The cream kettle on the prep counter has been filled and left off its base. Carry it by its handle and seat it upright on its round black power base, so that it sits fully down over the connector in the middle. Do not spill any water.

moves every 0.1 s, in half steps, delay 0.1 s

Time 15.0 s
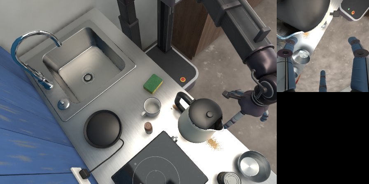C567 R580680300500600500577500564142t500418647i571541647m429541647e573618324

hold
R506500505t500506500i495497500m505497500
R515500511t500512500i490494500m510494500
R526500526499492508500t500511500i490494500m510494500
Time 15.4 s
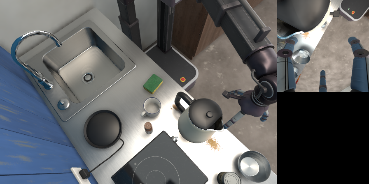C567 R580680300500600500577500564142t500419647i570540647m430540647e573618324

R533498543495484518500t500509499i491495499m509495499
R527496552492476527500t500506500i491495500m509495500
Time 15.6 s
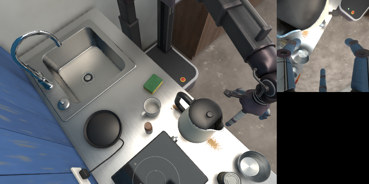C567 R581680302499600500576501565127t500429647i562536647m438536647e575618326

R512492552492470535500t500505500i490495500m510495500
R493488546492468537500t500506500i490494500m510494500
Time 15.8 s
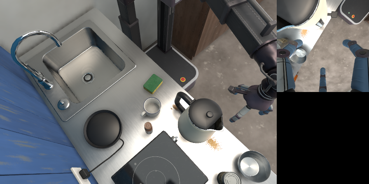C567 R584680306493600498572507569116t500433647i557533647m443533647e580618331

R479484539493468539500t500507500i490494500m510494500
R469480536496468539500t500508500i496498500m504498500
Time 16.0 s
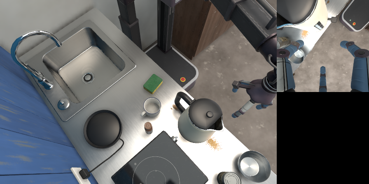C567 R584679310483598494564515575105t500436647i551530647m449530647e585618336

R465474534496468539500t500508500i496498500m504498500
R458470531497468541500t500508500
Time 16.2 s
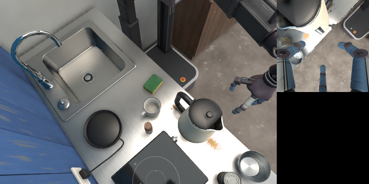C567 R581677313473596491555523580094t500441647i546527647m454527647e587618341

R453466530497468541500t500501500i493496499m507496499
R447462529498470543500t500511499i480488496m520488496
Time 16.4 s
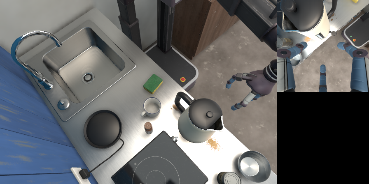C567 R578675315464592487545530584090t500446647i545526647m455526647e589618346

R445458529500472542500t500501500i501500500m499500500
R443454530500472542500t500501500
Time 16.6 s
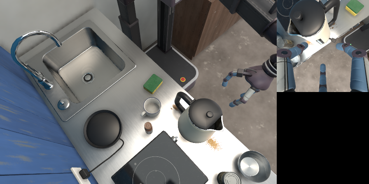C567 R573672317455587483534535587078t500448647i539523646m461523646e590618350

R440452530501472543500t500497500
R437448529501472543500i505503500m495503500
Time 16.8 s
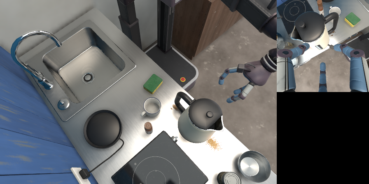C567 R569669319446582479523538590078t500450647i539523646m461523646e590618355

R436444530502474545500
R435440529503476547500
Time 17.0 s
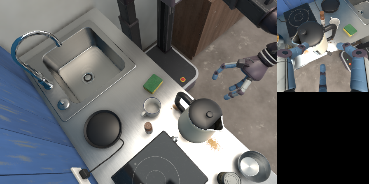C567 R563664322439575474511540591085t500449646i544525647m456525647e589618359

R433436530503476547500
R431434531505478545500
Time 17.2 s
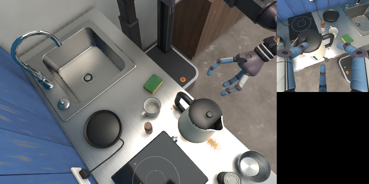C567 R558660324432567470499540592086t500449646i544525646m456525646e588618364

R431432534505478545500
R429428535506480547500
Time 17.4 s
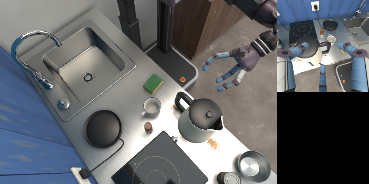C567 R552654326426558466488538592086t500449646i544525646m456525646e585618369

R427426536504480548500
R427424539504482548500
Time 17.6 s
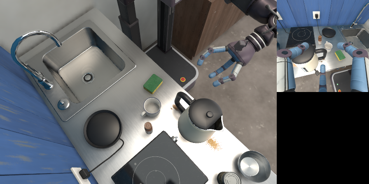C567 R547649329421549462478535591086t500449646i544526646m456525646e583618374

R428424540506484547500
R439434535504488541500
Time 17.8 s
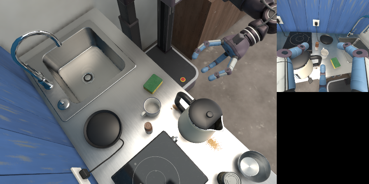C567 R540642332418539459469530590086t500449646i544526646m456526646e579618379

R455450526505492531500
R473468514501496519500
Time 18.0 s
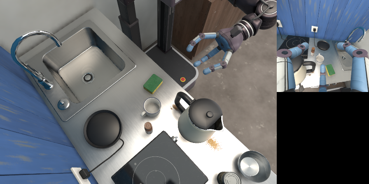C567 R535636335415529456462524589086t500449646i544526646m456526646e575618384

R487484506
hold
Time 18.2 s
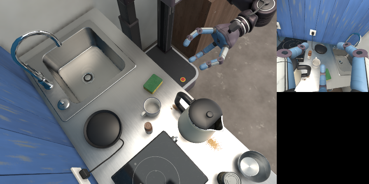C567 R532633336414524455459521589086t500449646i544526646m456526646e573618386

hold
hold
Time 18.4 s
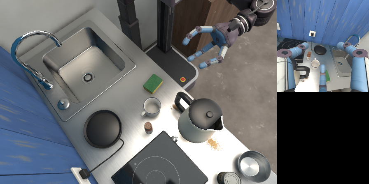C567 R531632337414523454458521589086t500449646i544526646m456526646e573618387

hold
R500502500
R500508500e500508500
R500518500e500520500
R500530500e500532500
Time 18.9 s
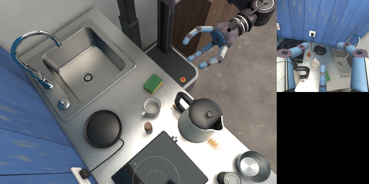C567 R531632337414523454459521589086t500449646i544526646m456526646e573619387

R500542500e500542500
R500554500e500550500
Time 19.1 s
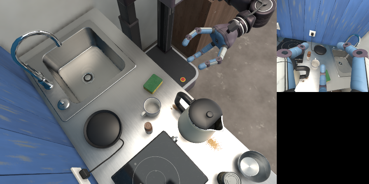C567 R531634337414523454459521589086t500449646i544526646m456526646e573621387

R500564500e499556498
R500574500e497560500
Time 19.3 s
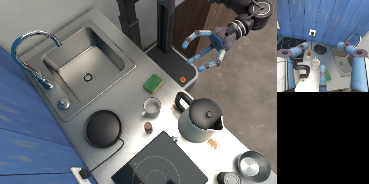C567 R531638337414523454459521589086t500449646i544526646m456526646e573624387

R500572500e499560498
R500570500e499560498
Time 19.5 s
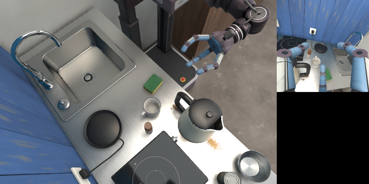C567 R531644337414523455459521589086t500449646i544526646m456526646e573629387

R500566500e500560500
R500564500e500560500
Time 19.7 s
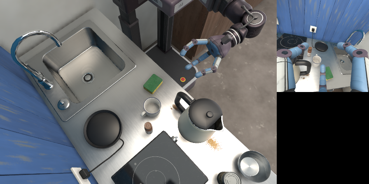C567 R531649337414524455459521589086t500449646i544526646m456526646e573634387

R500568500e500560500
R500568500e500560500
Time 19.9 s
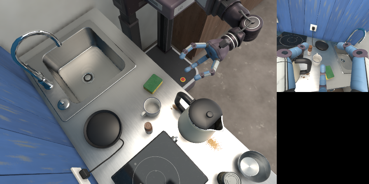C567 R531654337414524455459521589086t500449646i544526646m456526646e573639387

R500568500e500560500
R500566500e500560500
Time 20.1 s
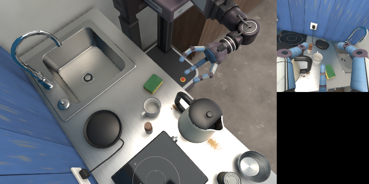C567 R531659337414524455459521589086t500449646i544526646m456526646e573644387

R500566500e500560500
R500566500e500560500
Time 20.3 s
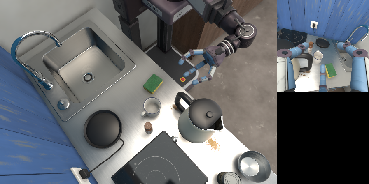C567 R531664337414524455459521589086t500449646i544526646m456526646e573649387

R500566500e500560500
R500564500e500560500
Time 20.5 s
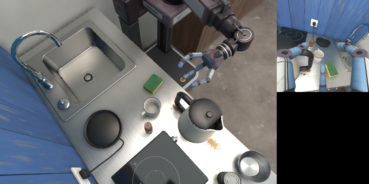C567 R531669337414524455459521589086t500449646i544526646m456526646e573654387

R500566500e500560500
R500566500e500560500
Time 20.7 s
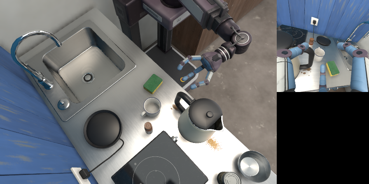C567 R531674337414524455459521589086t500449646i544526646m456526646e573659387

R500566500e500560500
R500566500e500560500
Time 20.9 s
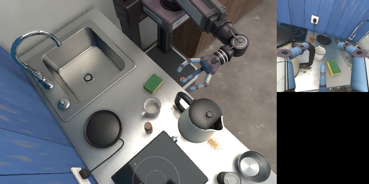C567 R531679337414524455459521589086t500449646i544526646m456526646e573664387

R500566500e500560500
R500564500e500560500
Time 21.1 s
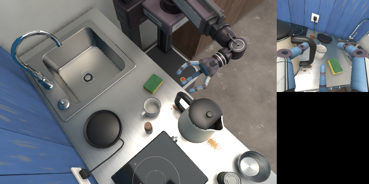C567 R531684337414524455459521589086t500449646i544526646m456526646e573669387

R500566500e500560500
R500564500e500560500
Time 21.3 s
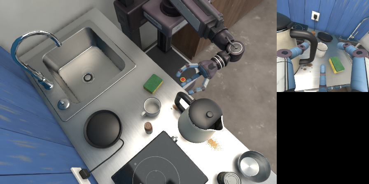C567 R531689337414524455459521589086t500449646i544526646m456526646e573674387

R500558500e500560500
R499548498e502556499
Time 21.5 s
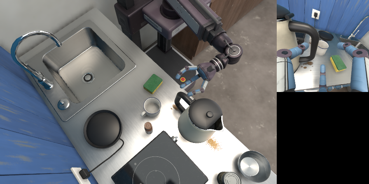C567 R531694337414524455459521589086t500449646i544526646m456526646e573679387

R500536500500500503500e500542500
R500522500e500524500
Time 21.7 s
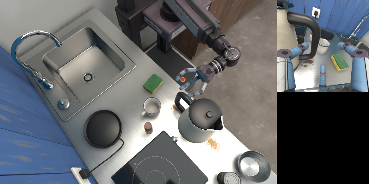C567 R531698337414523455459521589086t500449646i544526646m456526646e573684387

R500510500
hold
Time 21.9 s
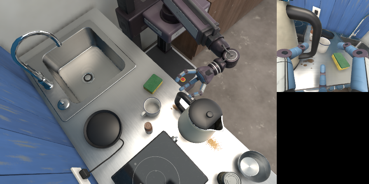C567 R531701337414523455459520589086t500449646i544526646m456526646e573687387

hold
R498500497
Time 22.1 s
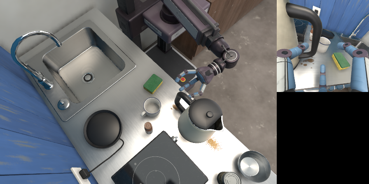C567 R531701337414523455459520589086t500449646i544526646m456526646e573687387

R493500493
R482500481
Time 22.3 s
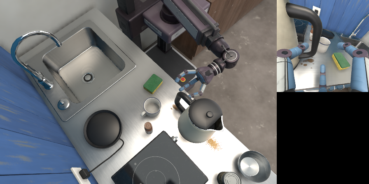C567 R531701336414523455459520589086t500449646i544526646m456526646e573687387

R469500470
R458500464
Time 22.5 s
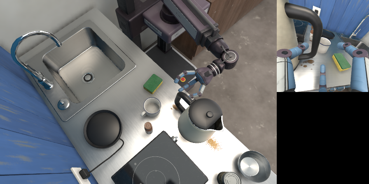C567 R530701335414523455459520589086t500449646i544526646m456526646e572687386

R449500462
R441500468497498500500
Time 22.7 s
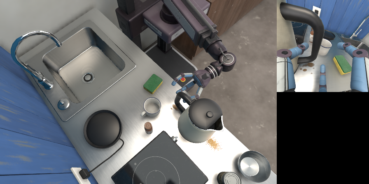C567 R526701332414523455459520589086t500449646i544526646m456526646e570687383

R436500474496498498500
R436500474492496496500
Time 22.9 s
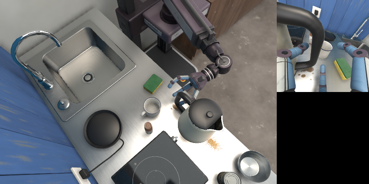C567 R522701329414523454458521588086t500449646i544526646m456526646e566687381

R439500469488496494500
R453500460487494492500
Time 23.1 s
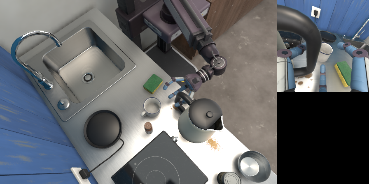C567 R516701327415523453458523588086t500449646i544526646m456526646e562687380

R465500456487494492500
R480498460489496495500
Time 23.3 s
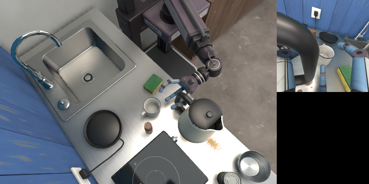C567 R512701324416523451457528586086t500449646i544526646m456526646e558687379

R491498472493496497500
hold
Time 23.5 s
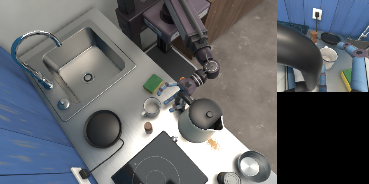C567 R511701321417523449457531585086t500449646i544526646m456526646e556687376

R498500494
hold
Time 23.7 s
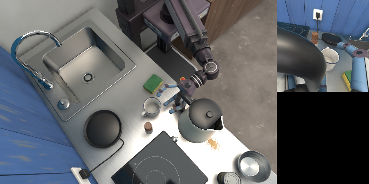C567 R511701320417523448456531584086t500449646i544526646m456526646e555687375

hold
hold
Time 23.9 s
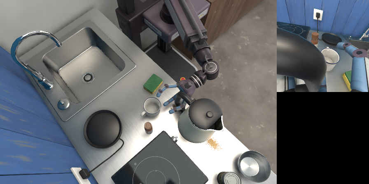C567 R511701319417523448456531584086t500449646i544526646m456526646e555687375

Rt500512500
Rt500516502
Rt500517502
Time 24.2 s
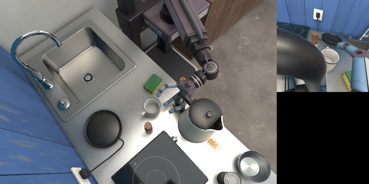C567 R511701319417523448456531584083t500454647i544526646m456526646e555687375

Rt500525494
Rt500527491
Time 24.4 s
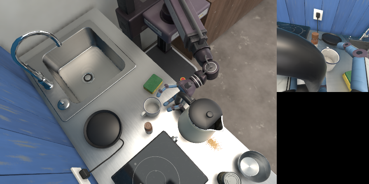C567 R511701319417523448456531584075t500465648i544526646m456526646e555687375

Rt500526490
Rt500520491
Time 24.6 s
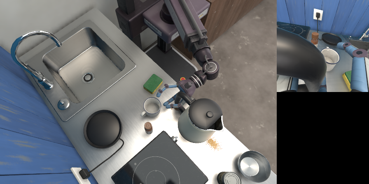C567 R511701319417523448456531584063t500484641i544526646m456526646e555687375

Rt500518491
Rt500517491
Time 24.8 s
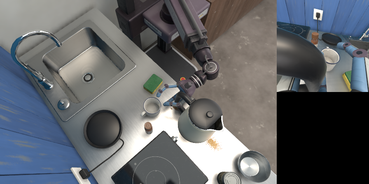C567 R511701319417523448456531584055t500497636i544526646m456526646e555687375

Rt500516491
Rt500515490
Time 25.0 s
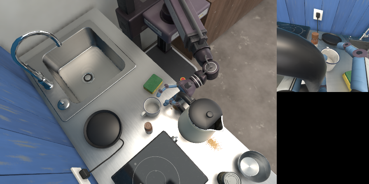C567 R511701319417523448456531584057t500507631i544526646m456526646e555687375

Rt500514490
Rt500514487
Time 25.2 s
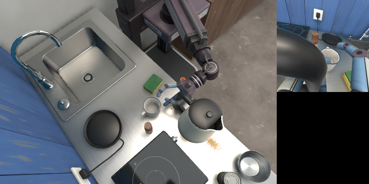C567 R511701319417523448456531584063t500517625i544526646m456526646e555687375

Rt500513483
R500494503t500507490
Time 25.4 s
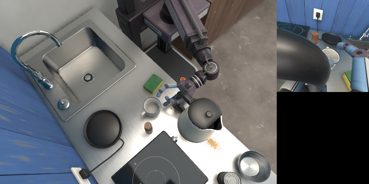C567 R511701319417523449456531584069t500524619i544526646m456527646e555687375

R498480501t500497500e500484503
R498460501t500490506e499466506
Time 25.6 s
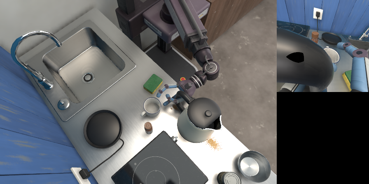C567 R511701319417524449457530585072t500528612i544526646m455528646e555687375

R498440501t500490505e501452504
R501432502t500490505e500442503
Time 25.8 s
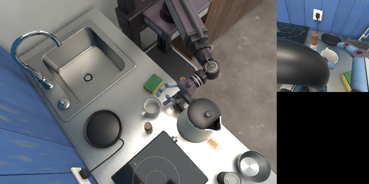C567 R510698319417523449456530585068t500521617i544526646m455528646e555685375

R502434499e501440502
R500446500t500506493e500444500
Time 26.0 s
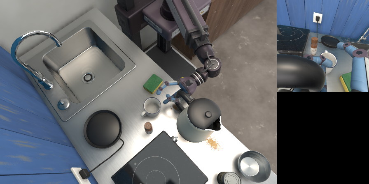C567 R511693319417521449456530584063t500515619i544526646m456528646e555681375

R500468503495500493500t500512485e498462501
R502486503m493493500
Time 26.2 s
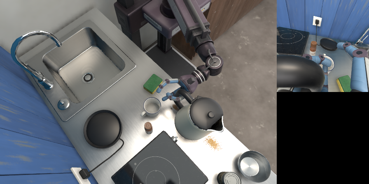C567 R510687319416520449455527585063t500517617i544526646m461532646e555676375

Rt500505494
Rt500500501
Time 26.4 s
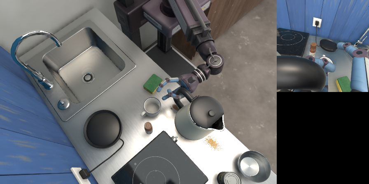C567 R510686319416520449455527585069t500524608i544526646m459533646e555674375

Rt500499503
hold
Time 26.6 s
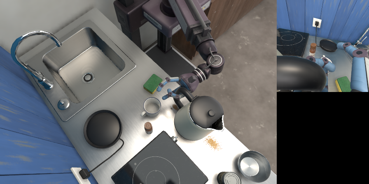C567 R511685319416519449455527585069t500523610i544526646m458533646e556673375

hold
R501510502491500484500
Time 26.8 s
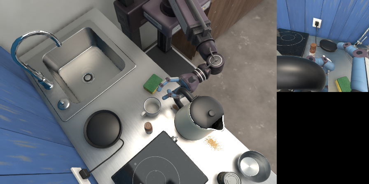C567 R511685319416519449455527585068t500522612i544526646m458533646e556673375

R501500502489500481500
R501486502490500478500
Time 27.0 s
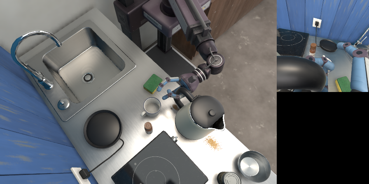C567 R511685319416520449455527585068t500522613i544526646m458533646e556673375

R500468503
R500452503489500481500e497450502
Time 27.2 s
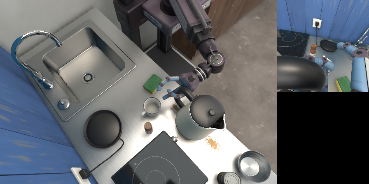C567 R511683319417521449455529585068t500522612i544526646m458533646e555671375

R500438503490500482500e500440503
R501430502e500440503
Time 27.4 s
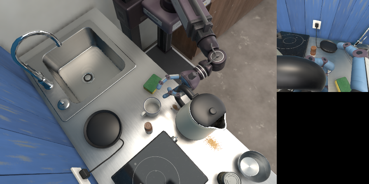C567 R511678319417521449456530584068t500522612i544526646m459533646e555666375

R501426502e501440502
R501430502e501440502
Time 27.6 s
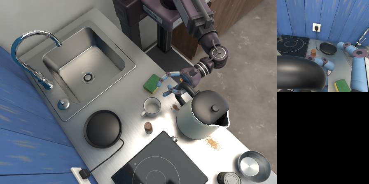C567 R511672319417520448455531584068t500522612i544526646m459533646e555661375

R500434503e498440501
R501442504e498440501
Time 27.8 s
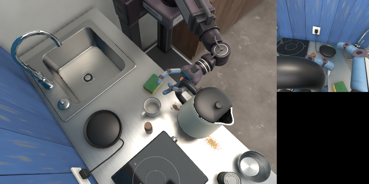C567 R511666319417518448455531583068t500522612i544526646m459533646e555656375

R500444503e498440501
R500454503e499440498
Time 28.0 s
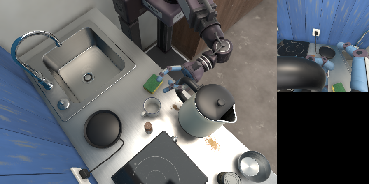C567 R511661319417518448455531583067t500521613i544526646m459533646e555651376

R500466503e496452498
R500484503497500478500e496472498
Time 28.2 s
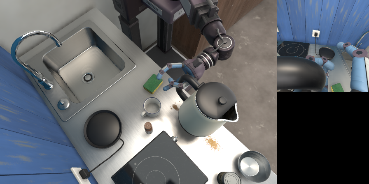C567 R511656319417519448455531584067t500521613i544526646m459533646e555646376

Re499492498
Re500510500
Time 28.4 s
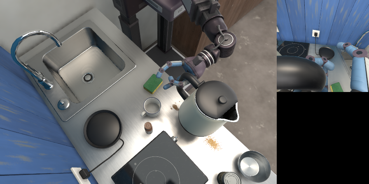C567 R510654319417521448456531584068t500521613i544526646m459533646e555641375

Re500516500
Re500516500
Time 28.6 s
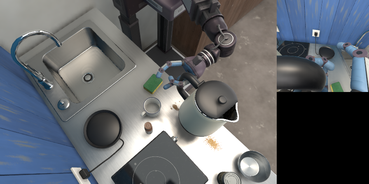C567 R510654319417522448456531584068t500522612i544526646m459533646e555640375

Re500516500
Re500516500
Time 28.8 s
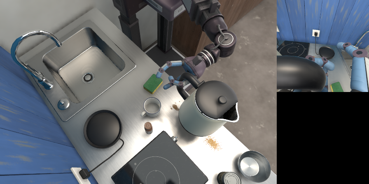C567 R510654319417522448456531584068t500522612i544526646m459533646e555640375

Re500516500
Re500516500
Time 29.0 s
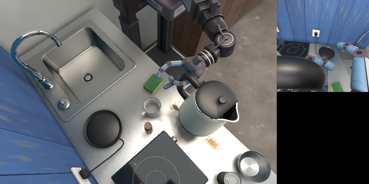C567 R510654319417522448456531584068t500522612i544526646m459533646e555640375

Re500516500
Re500516500
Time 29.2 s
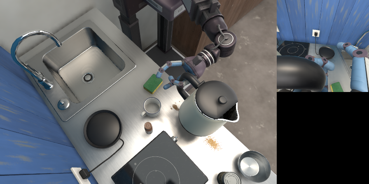C567 R510654319417522448456531584068t500522612i544526646m459533646e555640375

R498512504e497518500
R493512505494502485500e494518499
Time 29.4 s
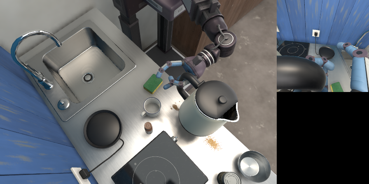C567 R510654319417522448456531584068t500521613i544526646m459533646e555640375

R485512506494504485500e491518497
R477510509492506486500e485518496
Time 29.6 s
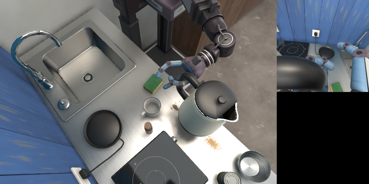C567 R510654319417522449456531584068t500521613i544526646m459533646e555640375

R465510510492508486500e479518495
R455510512492510486500e471518493
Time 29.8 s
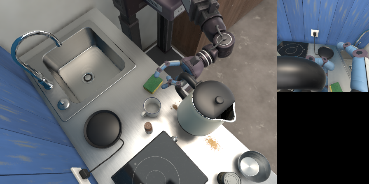C567 R508654320416522450458531585068t500522613i544526646m459533646e554640375

R440510515494514485500e463518489
R428510519494518485500e455518488
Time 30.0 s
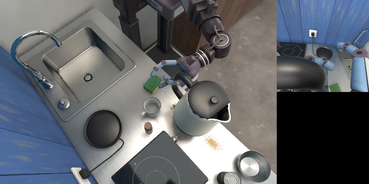C567 R504654321415522453460531586068t500522612i544526646m459533646e552640375

R414510521492522486500e446518482
R403510521492524486500e439520479
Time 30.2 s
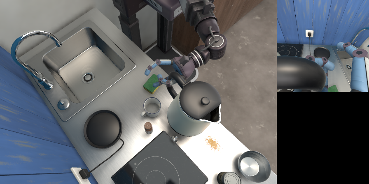C567 R498654322412522457465531588068t500522612i544526646m459533646e549640374

R390512523494526487500e428522474
R381512525494530487500e421520470
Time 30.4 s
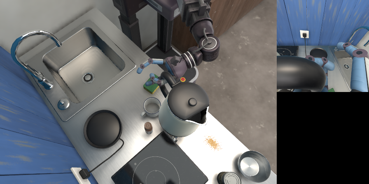C567 R490653324410522463470531590068t500522612i544526646m459533646e544640372

R373512525494532487500e414522465
R369510525492532486500e408520459
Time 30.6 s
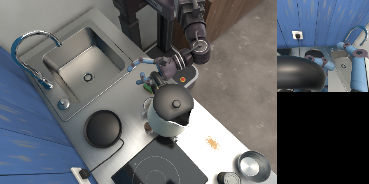C567 R480653326407522471478530593068t500522612i544526646m459533646e538640370

R365512523491534487500e403520458
R365512523491534487500e399522453
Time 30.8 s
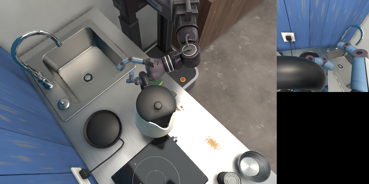C567 R469653328405522479486530594068t500521613i544526646m459533646e531640367

R368512521491534487500e398524452
R373512518491532487500e398524452
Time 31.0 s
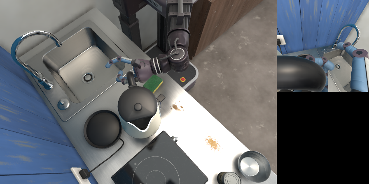C567 R458653330403522488495530595068t500521613i544526646m459533646e523640363

R379510516489530488500e401524452
R388510514489530488500e404526453
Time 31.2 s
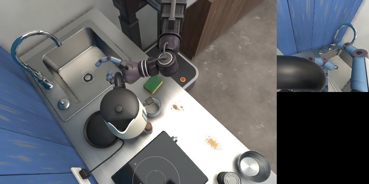C567 R448653331403523497504529596068t500522612i544526646m458533646e514639359

R399510512489526491500e413526456
R411510508489524491500e420528458
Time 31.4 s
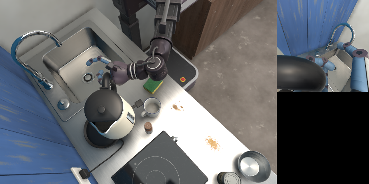C567 R439653332403523506512528595068t500522612i544526646m459533646e506639355

R422512508487520492500e430528466
R436510506487516492500e441528471
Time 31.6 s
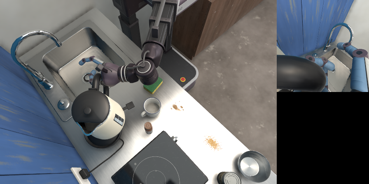C567 R431653333403523512518528594068t500522612i544526646m458533646e499639351

R450510505486514490500e452526477
R462510505487510492500e463526485
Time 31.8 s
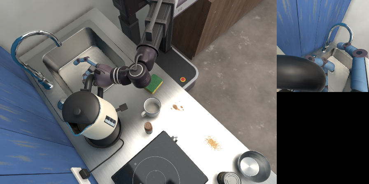C567 R426654333404523517523528593068t500522612i544526646m458533646e494639348

R473510504487508492500e473526489
R481510504e482528495
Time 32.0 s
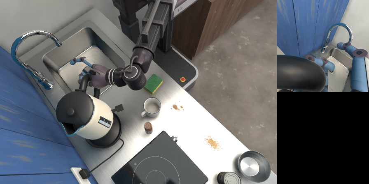C567 R423653334405523520526527593068t500522612i544526646m458533646e490639346

R488510504482502495500e489528498
R494510502481502497500e497528502
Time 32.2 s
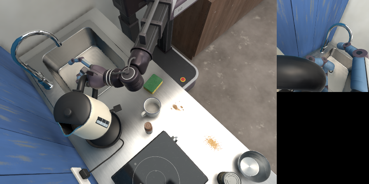C567 R421654334405523521527527592068t500521613i544526646m458533646e488639345

R498510501480500499500e500526503
R501510502482500498500e501524502
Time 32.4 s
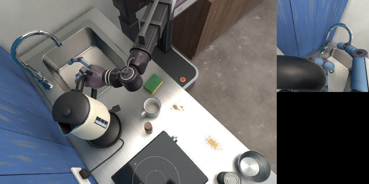C567 R420654334405523521527528592068t500521613i544526646m458533646e488639345

Re502522503
R504508502483500497500e502520503
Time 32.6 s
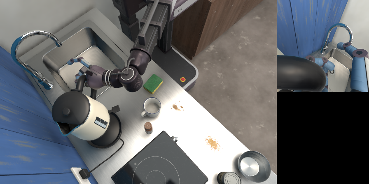C567 R420654334405522521527529592068t500522612i544526646m458533646e487640345

Re501518502
R504510502e501518502
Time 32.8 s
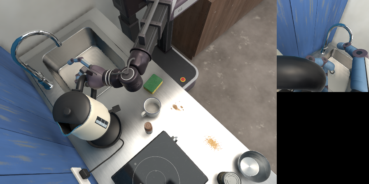C567 R420653334405521521527530592068t500522612i544526646m458533646e488640345

Re500516503
R502510503484500494500e500518503
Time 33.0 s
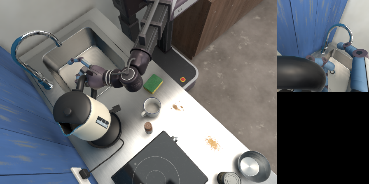C567 R420653334404521521527530592068t500522612i544526646m458533646e488640345

Re500516503
R501512502e498518501
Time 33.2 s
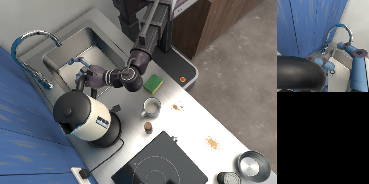C567 R420653334404521521527530591068t500522612i544526646m459533646e488640345

R501520502e501518502
R501534502e498526501
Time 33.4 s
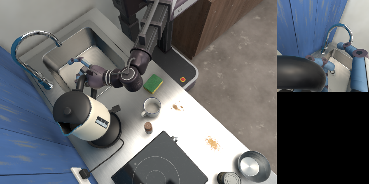C567 R420653334404521521527531591068t500522612i544526646m459533646e488640345

R502544503e501538502
R502550503e501542502
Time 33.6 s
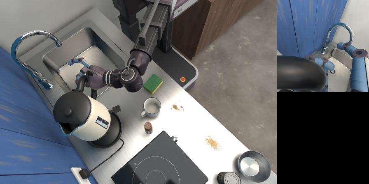C567 R420655334405521521527531591068t500521613i544526646m459533646e488641345

R502548503e501546502
R502548503e501544502
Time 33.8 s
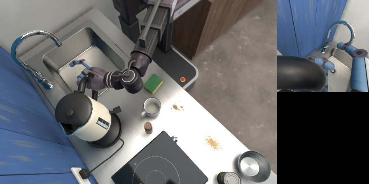C567 R420658334405521521527531591068t500521613i544526646m459533646e488644345

R503548500e501544502
R503550500e500544500
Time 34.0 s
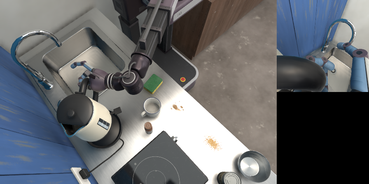C567 R420661334405521521527531591068t500522612i544526646m459533646e488647345

R503550500e501546502
R502548503e501546502
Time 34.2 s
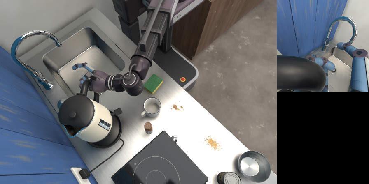C567 R420664334405521521527531591068t500522612i544526646m459533646e488650345

R502548503e501544502
R502548503e501544502
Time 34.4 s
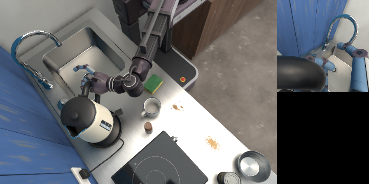C567 R420667334405521521527531591068t500522612i544526646m459533646e488653345

R501550502e498544501
R501550502e501546502
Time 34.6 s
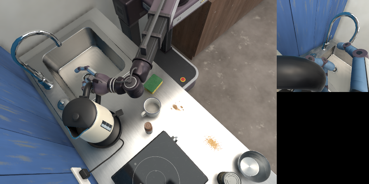C567 R420670334405521521527531591068t500522612i544526646m459533646e488656345

R501550502e501546502
R501548502e501546502
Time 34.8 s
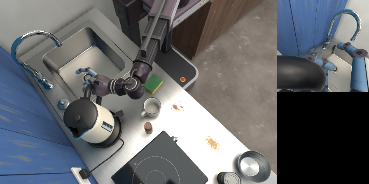C567 R420673334405521521527531591068t500522612i544526646m459533646e488659345

R502548503e501544502
R502550503e501542502
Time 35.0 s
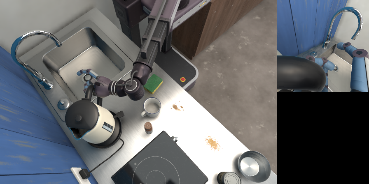C567 R420676334405521521527531591068t500521613i544526646m459533646e488662345

R502550503e501546502
R503550500e501546502
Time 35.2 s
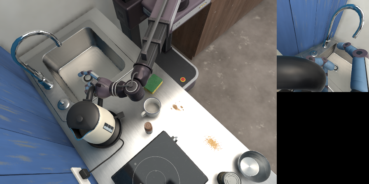C567 R420679334405521521527531591068t500521613i544526646m459533646e488665345

R503548500e503544500
R503546500e503544500
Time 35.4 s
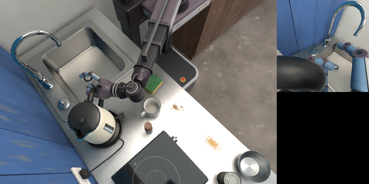C567 R420682334405521521527531591068t500522612i544526646m459533646e488668345

R501546502e501542502
R502546503e501542502
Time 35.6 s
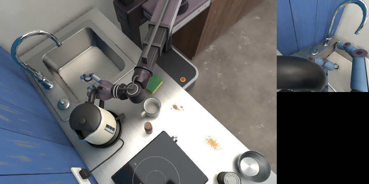C567 R420685334405521521527531591068t500522612i544526646m459533646e488671345

R501546502e501542502
R502540503e501542502
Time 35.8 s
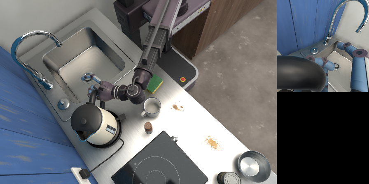C567 R420688334405521521527531591068t500522612i544526646m459533646e488674345

Re500536500
Re500526500
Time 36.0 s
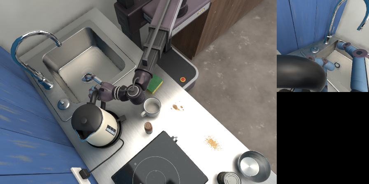C567 R420690334405522521527532591069t500522612i544526646m456530646e488676345

Rm499495500e500520497
Re500518497
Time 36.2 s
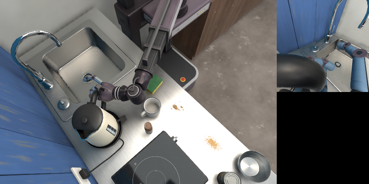C567 R421691334405523520527533590067t500522612i544526646m457529646e488677345

Rm495497500e500518497
Re501518494
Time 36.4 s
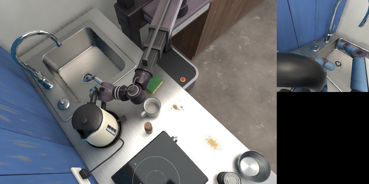C567 R421692334405524520527534590066t500522612i544526646m458529646e488677345

Rm493498500e501518494
Re501518494
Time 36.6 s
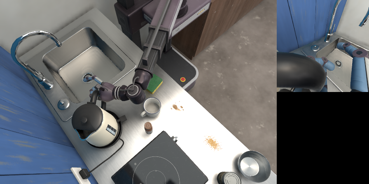C567 R421692334405524520527534590067t500522612i544526646m457529646e487677346

Re501518494
Re501518494
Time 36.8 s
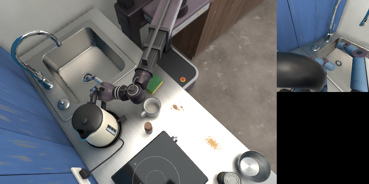C567 R421693334405525519527534590068t500522612i544526646m456530647e487677346

R500496497497500502500e503518493
Re503518493
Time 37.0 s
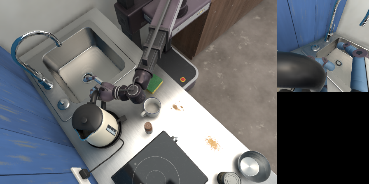C567 R421693334405525519527534590068t500522612i544526646m456530647e487678346

Re503518493
Re503518493
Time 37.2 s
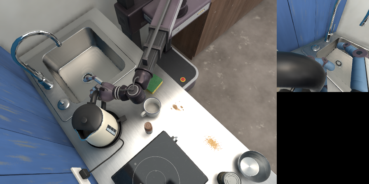C567 R421693334405525519527534590068t500522612i544526646m456530647e488678346

Re503518493
Re503518493
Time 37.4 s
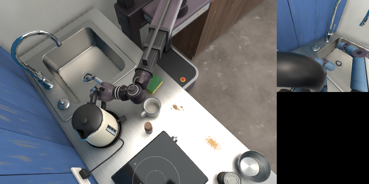C567 R421693334405525519527535590069t500522612i544526646m456530647e488678346

Re503518493
Re501518492
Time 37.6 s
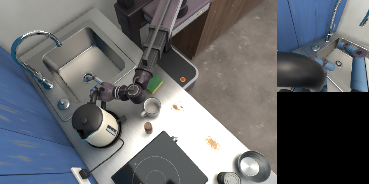C567 R421693334405524519527535590069t500522612i544526646m456530646e488678346

Re500518493
R500496500e503518493
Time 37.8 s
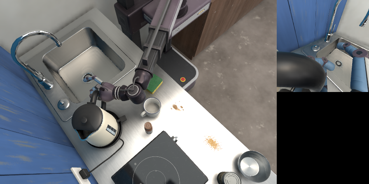C567 R421692334405524519527534590069t500522612i544526646m455531646e488678346

R501494502498502501500e503520493
R504490502500502503500e504520495
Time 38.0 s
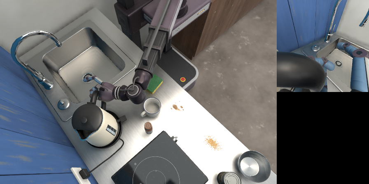C567 R421692334405524519527534590069t500522612i544526646m455531646e488678346

R505488504502502503500e505520494
R505486504502500503500e508518497
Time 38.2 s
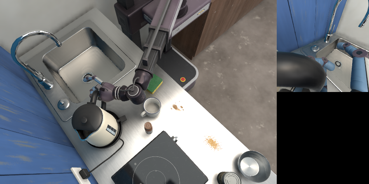C567 R421692334405523520527533590070t500522612i544526646m454530646e488678346

R505488504502500503500e506518498
R505492504m500497500e504518499
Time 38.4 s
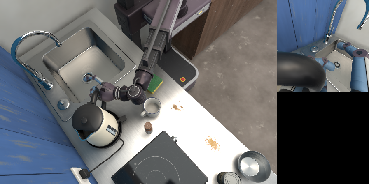C567 R421691334404521521527532591071t500522612i544526646m451530646e488678345

Re504516499
R502502503m501497501e502516499
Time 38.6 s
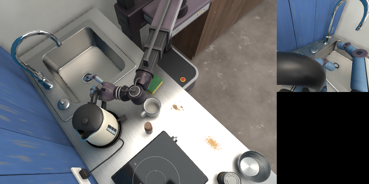C567 R421690335404519521527531591071t500522612i544526646m451530646e489678345

Re500516500
Re500516500
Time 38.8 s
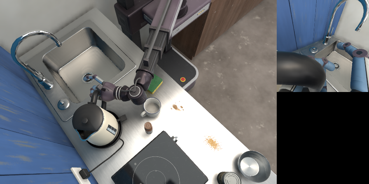C567 R421690335404519522527531591071t500522612i544526646m451530646e489678345

Rm502496500e500514500
R501502502e502516499
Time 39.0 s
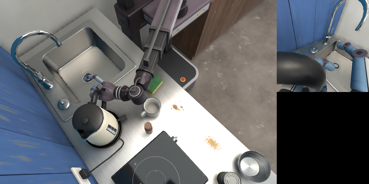C567 R421690335404519522527531591071t500523612i544526646m451530646e489678345

Re502514499
Re502514499
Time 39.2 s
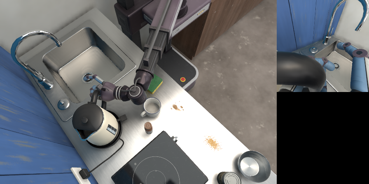C567 R421690335404519522527531591070t500522612i544526646m452529646e489678345

R501506502e503518498
R501512502e502522499
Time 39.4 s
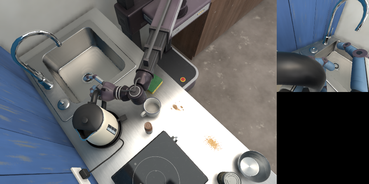C567 R421690335404519522527531591070t500522612i544526646m452529646e489678345

R501516502e502526499
Re502526499
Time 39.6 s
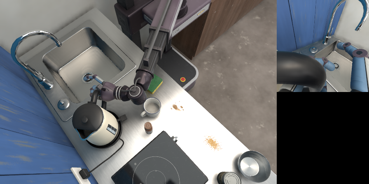C567 R421691335404519522527531591070t500522612i544526646m452529646e489678345

Re500520497
Rm499498500e500518497
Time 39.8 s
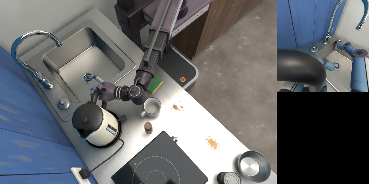C567 R421692335404520521527531591069t500522612i544526646m454528646e489679346

Rm497499500e500516497
Re502516499
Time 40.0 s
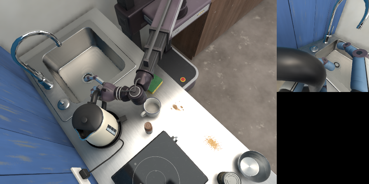C567 R422692335404521521527532591069t500522612i544526646m454528646e489679345

Rm497500500e502516499
Re502516499
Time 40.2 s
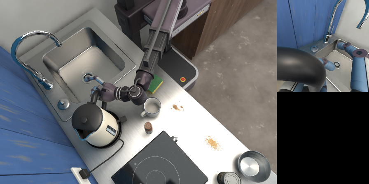C567 R422692335404521521527532591069t500522612i544526646m453528646e489680345

Re502516499
Re502516499
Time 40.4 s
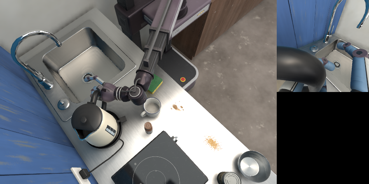C567 R422692335405521521527532591070t500522612i544526646m452528646e489680345

R501498504e503514500
R501498504500498500500e502514503
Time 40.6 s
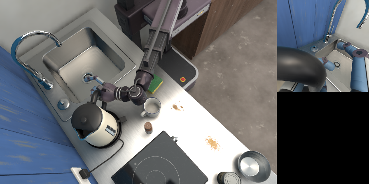C567 R422692335405521521527532591070t500522612i544526646m452528646e489680345

R501496509502498499500e503518505
R501496512504498499500e502516506
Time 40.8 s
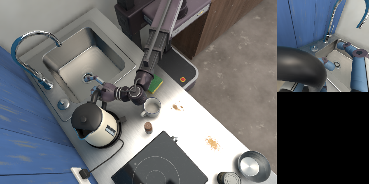C567 R422693335404521521527532591070t500522612i544526646m451528646e489680345

R502496513e503516508
R502496510e503516505
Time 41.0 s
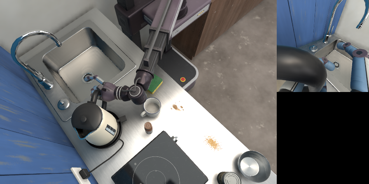C567 R422692336404521521527530591070t500522612i544526646m451528646e489680346

R501496509502500499500e502516503
Re503514500
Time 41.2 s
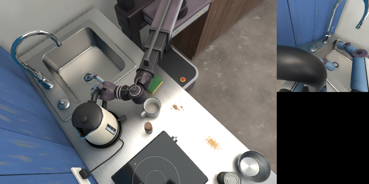C567 R422692336404520521527530592070t500522612i544526646m451528646e489680347

R501496504e502514499
Re502514499
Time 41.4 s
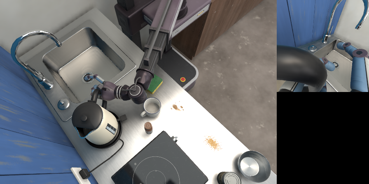C567 R422692337405520522527529592071t500523612i544526646m451528646e489680347

Re502514499
Re502514499
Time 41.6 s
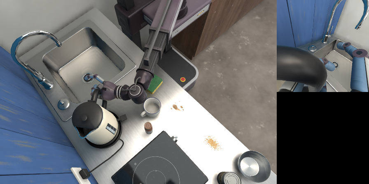C567 R422692337405520522527529592071t500523611i544526646m451528646e489680347

Re502514499
Re502514499
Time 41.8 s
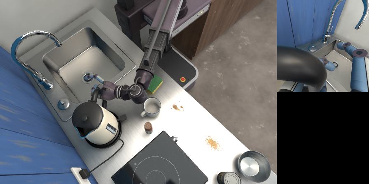C567 R422692337405520522527529592071t500523611i544526646m451528646e489680347

R500498500503500500500t500500501
R501492502508500501500t500500499
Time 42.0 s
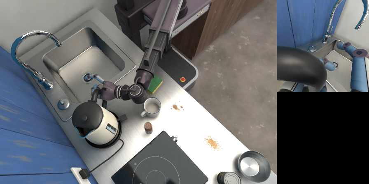C567 R422692337405520522527529592071t500522612i544526646m451528646e489680347

R501488502512498504500t500499498
R501490502511498502500t500499500i502501500m499501500
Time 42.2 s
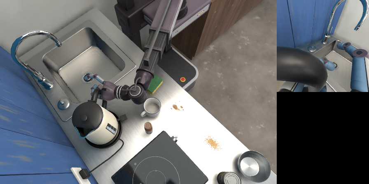C567 R422691337404519523527527592071t500522612i544526646m451528646e489680346

R501494504508498501500t500498501m498502500
R501498504507498500500t500498502i503502500m497502500
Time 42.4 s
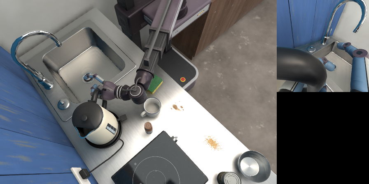C567 R422691337404518523527524593071t500521611i545526646m450528646e489680346

R502500506506498498500t500482517i506503500m494503500
R506500505t500456529i510506500m491505500
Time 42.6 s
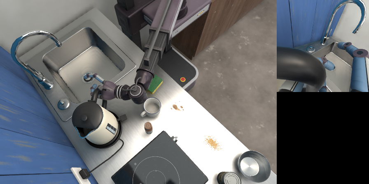C567 R422690337404517523526522594072t500519613i547527646m449529646e489680347

R513500505504496499500t500439528i513508500m487508500
R526500506504494499500t500447517i511506500
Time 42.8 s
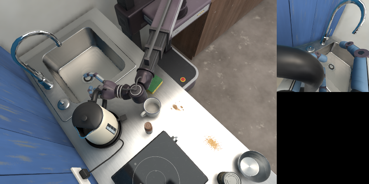C567 R422690338404517523526521594072t500494635i553530647m443532646e489680347

R541500506506490498500t500467507i505503500m495503500
R550500499504490499500t500487502i501500500m501500500
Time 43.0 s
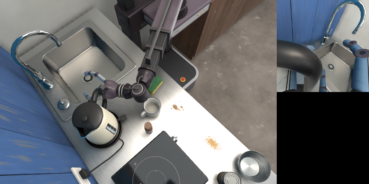C567 R424690338404517521524519595107t500458645i560534647m436537646e491680348

R560500488504488499500t500495501i498499500m503499500
R566500476504488499500i497498500m503498500
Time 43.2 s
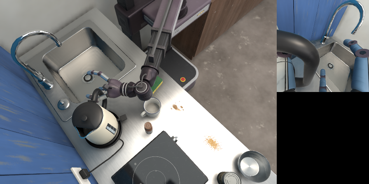C567 R429690338403517518522518596111t500451646i560534647m437536646e494680350

R574500473503486500500i496498500m503498500
R584500481502488499500i495498500m504498500
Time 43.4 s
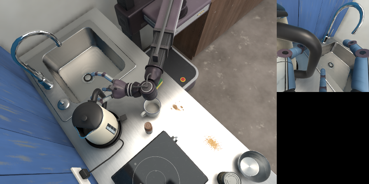C567 R434690336403517515518517597109t500450647i558533647m439535646e499680351

R591500495500490500500i495498500m504498500
R600500511i496497500m504498500
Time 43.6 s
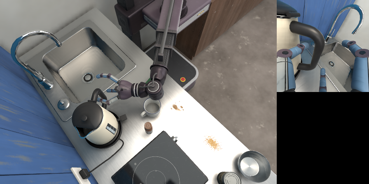C567 R441690334402517512515516598106t500449647i555532647m441534646e505680351

R601500520i496497500m504497500
R587500520i496497500m504497500
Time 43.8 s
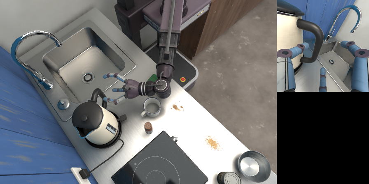C567 R449690335402517510513516598102t500449647i553531647m443533646e511680353

R563502517i496498500m504497500
R536502509i496498500m504498500
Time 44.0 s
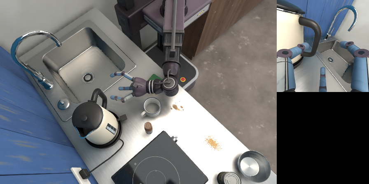C567 R456690337402517510513517598098t500449647i551529647m445531646e518680355

Ri496498500m504498500
Ri495497500m505498500
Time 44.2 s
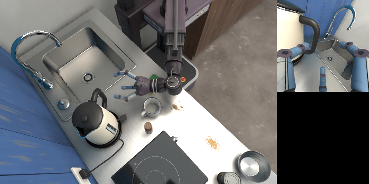C567 R459690338402517510513517598095t500449647i548528647m448530646e521680356

Rm505497500
R500500500m505497500
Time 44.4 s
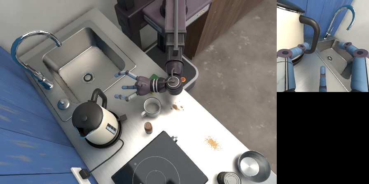C567 R459690338402517510513517598091t500449647i546526647m450529646e521680356

Rm504497500
Rm503498500
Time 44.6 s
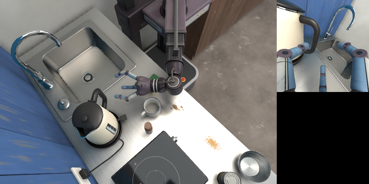C567 R459690338402517510513517598088t500449647i544526647m453527646e521680356

hold
hold
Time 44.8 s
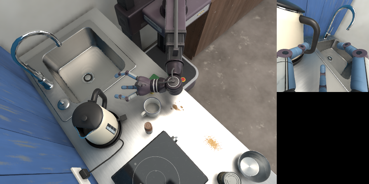C567 R459690338402517510513516598087t500449647i544525647m455526646e521680356

hold
hold
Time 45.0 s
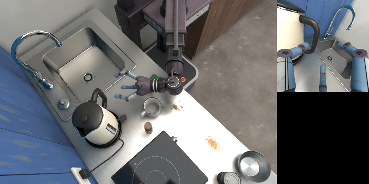C567 R459690338402517510513516598086t500449647i544525647m455526646e521680356

hold
hold
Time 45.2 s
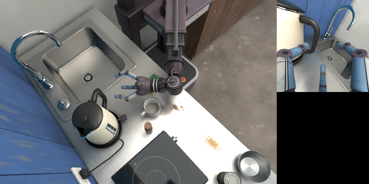C567 R459690338402517510513516598086t500449647i544525647m455526646e521680356

hold
hold
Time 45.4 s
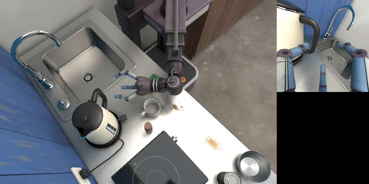C567 R459690338402517510513516598086t500449647i544525647m455526646e521680356

done
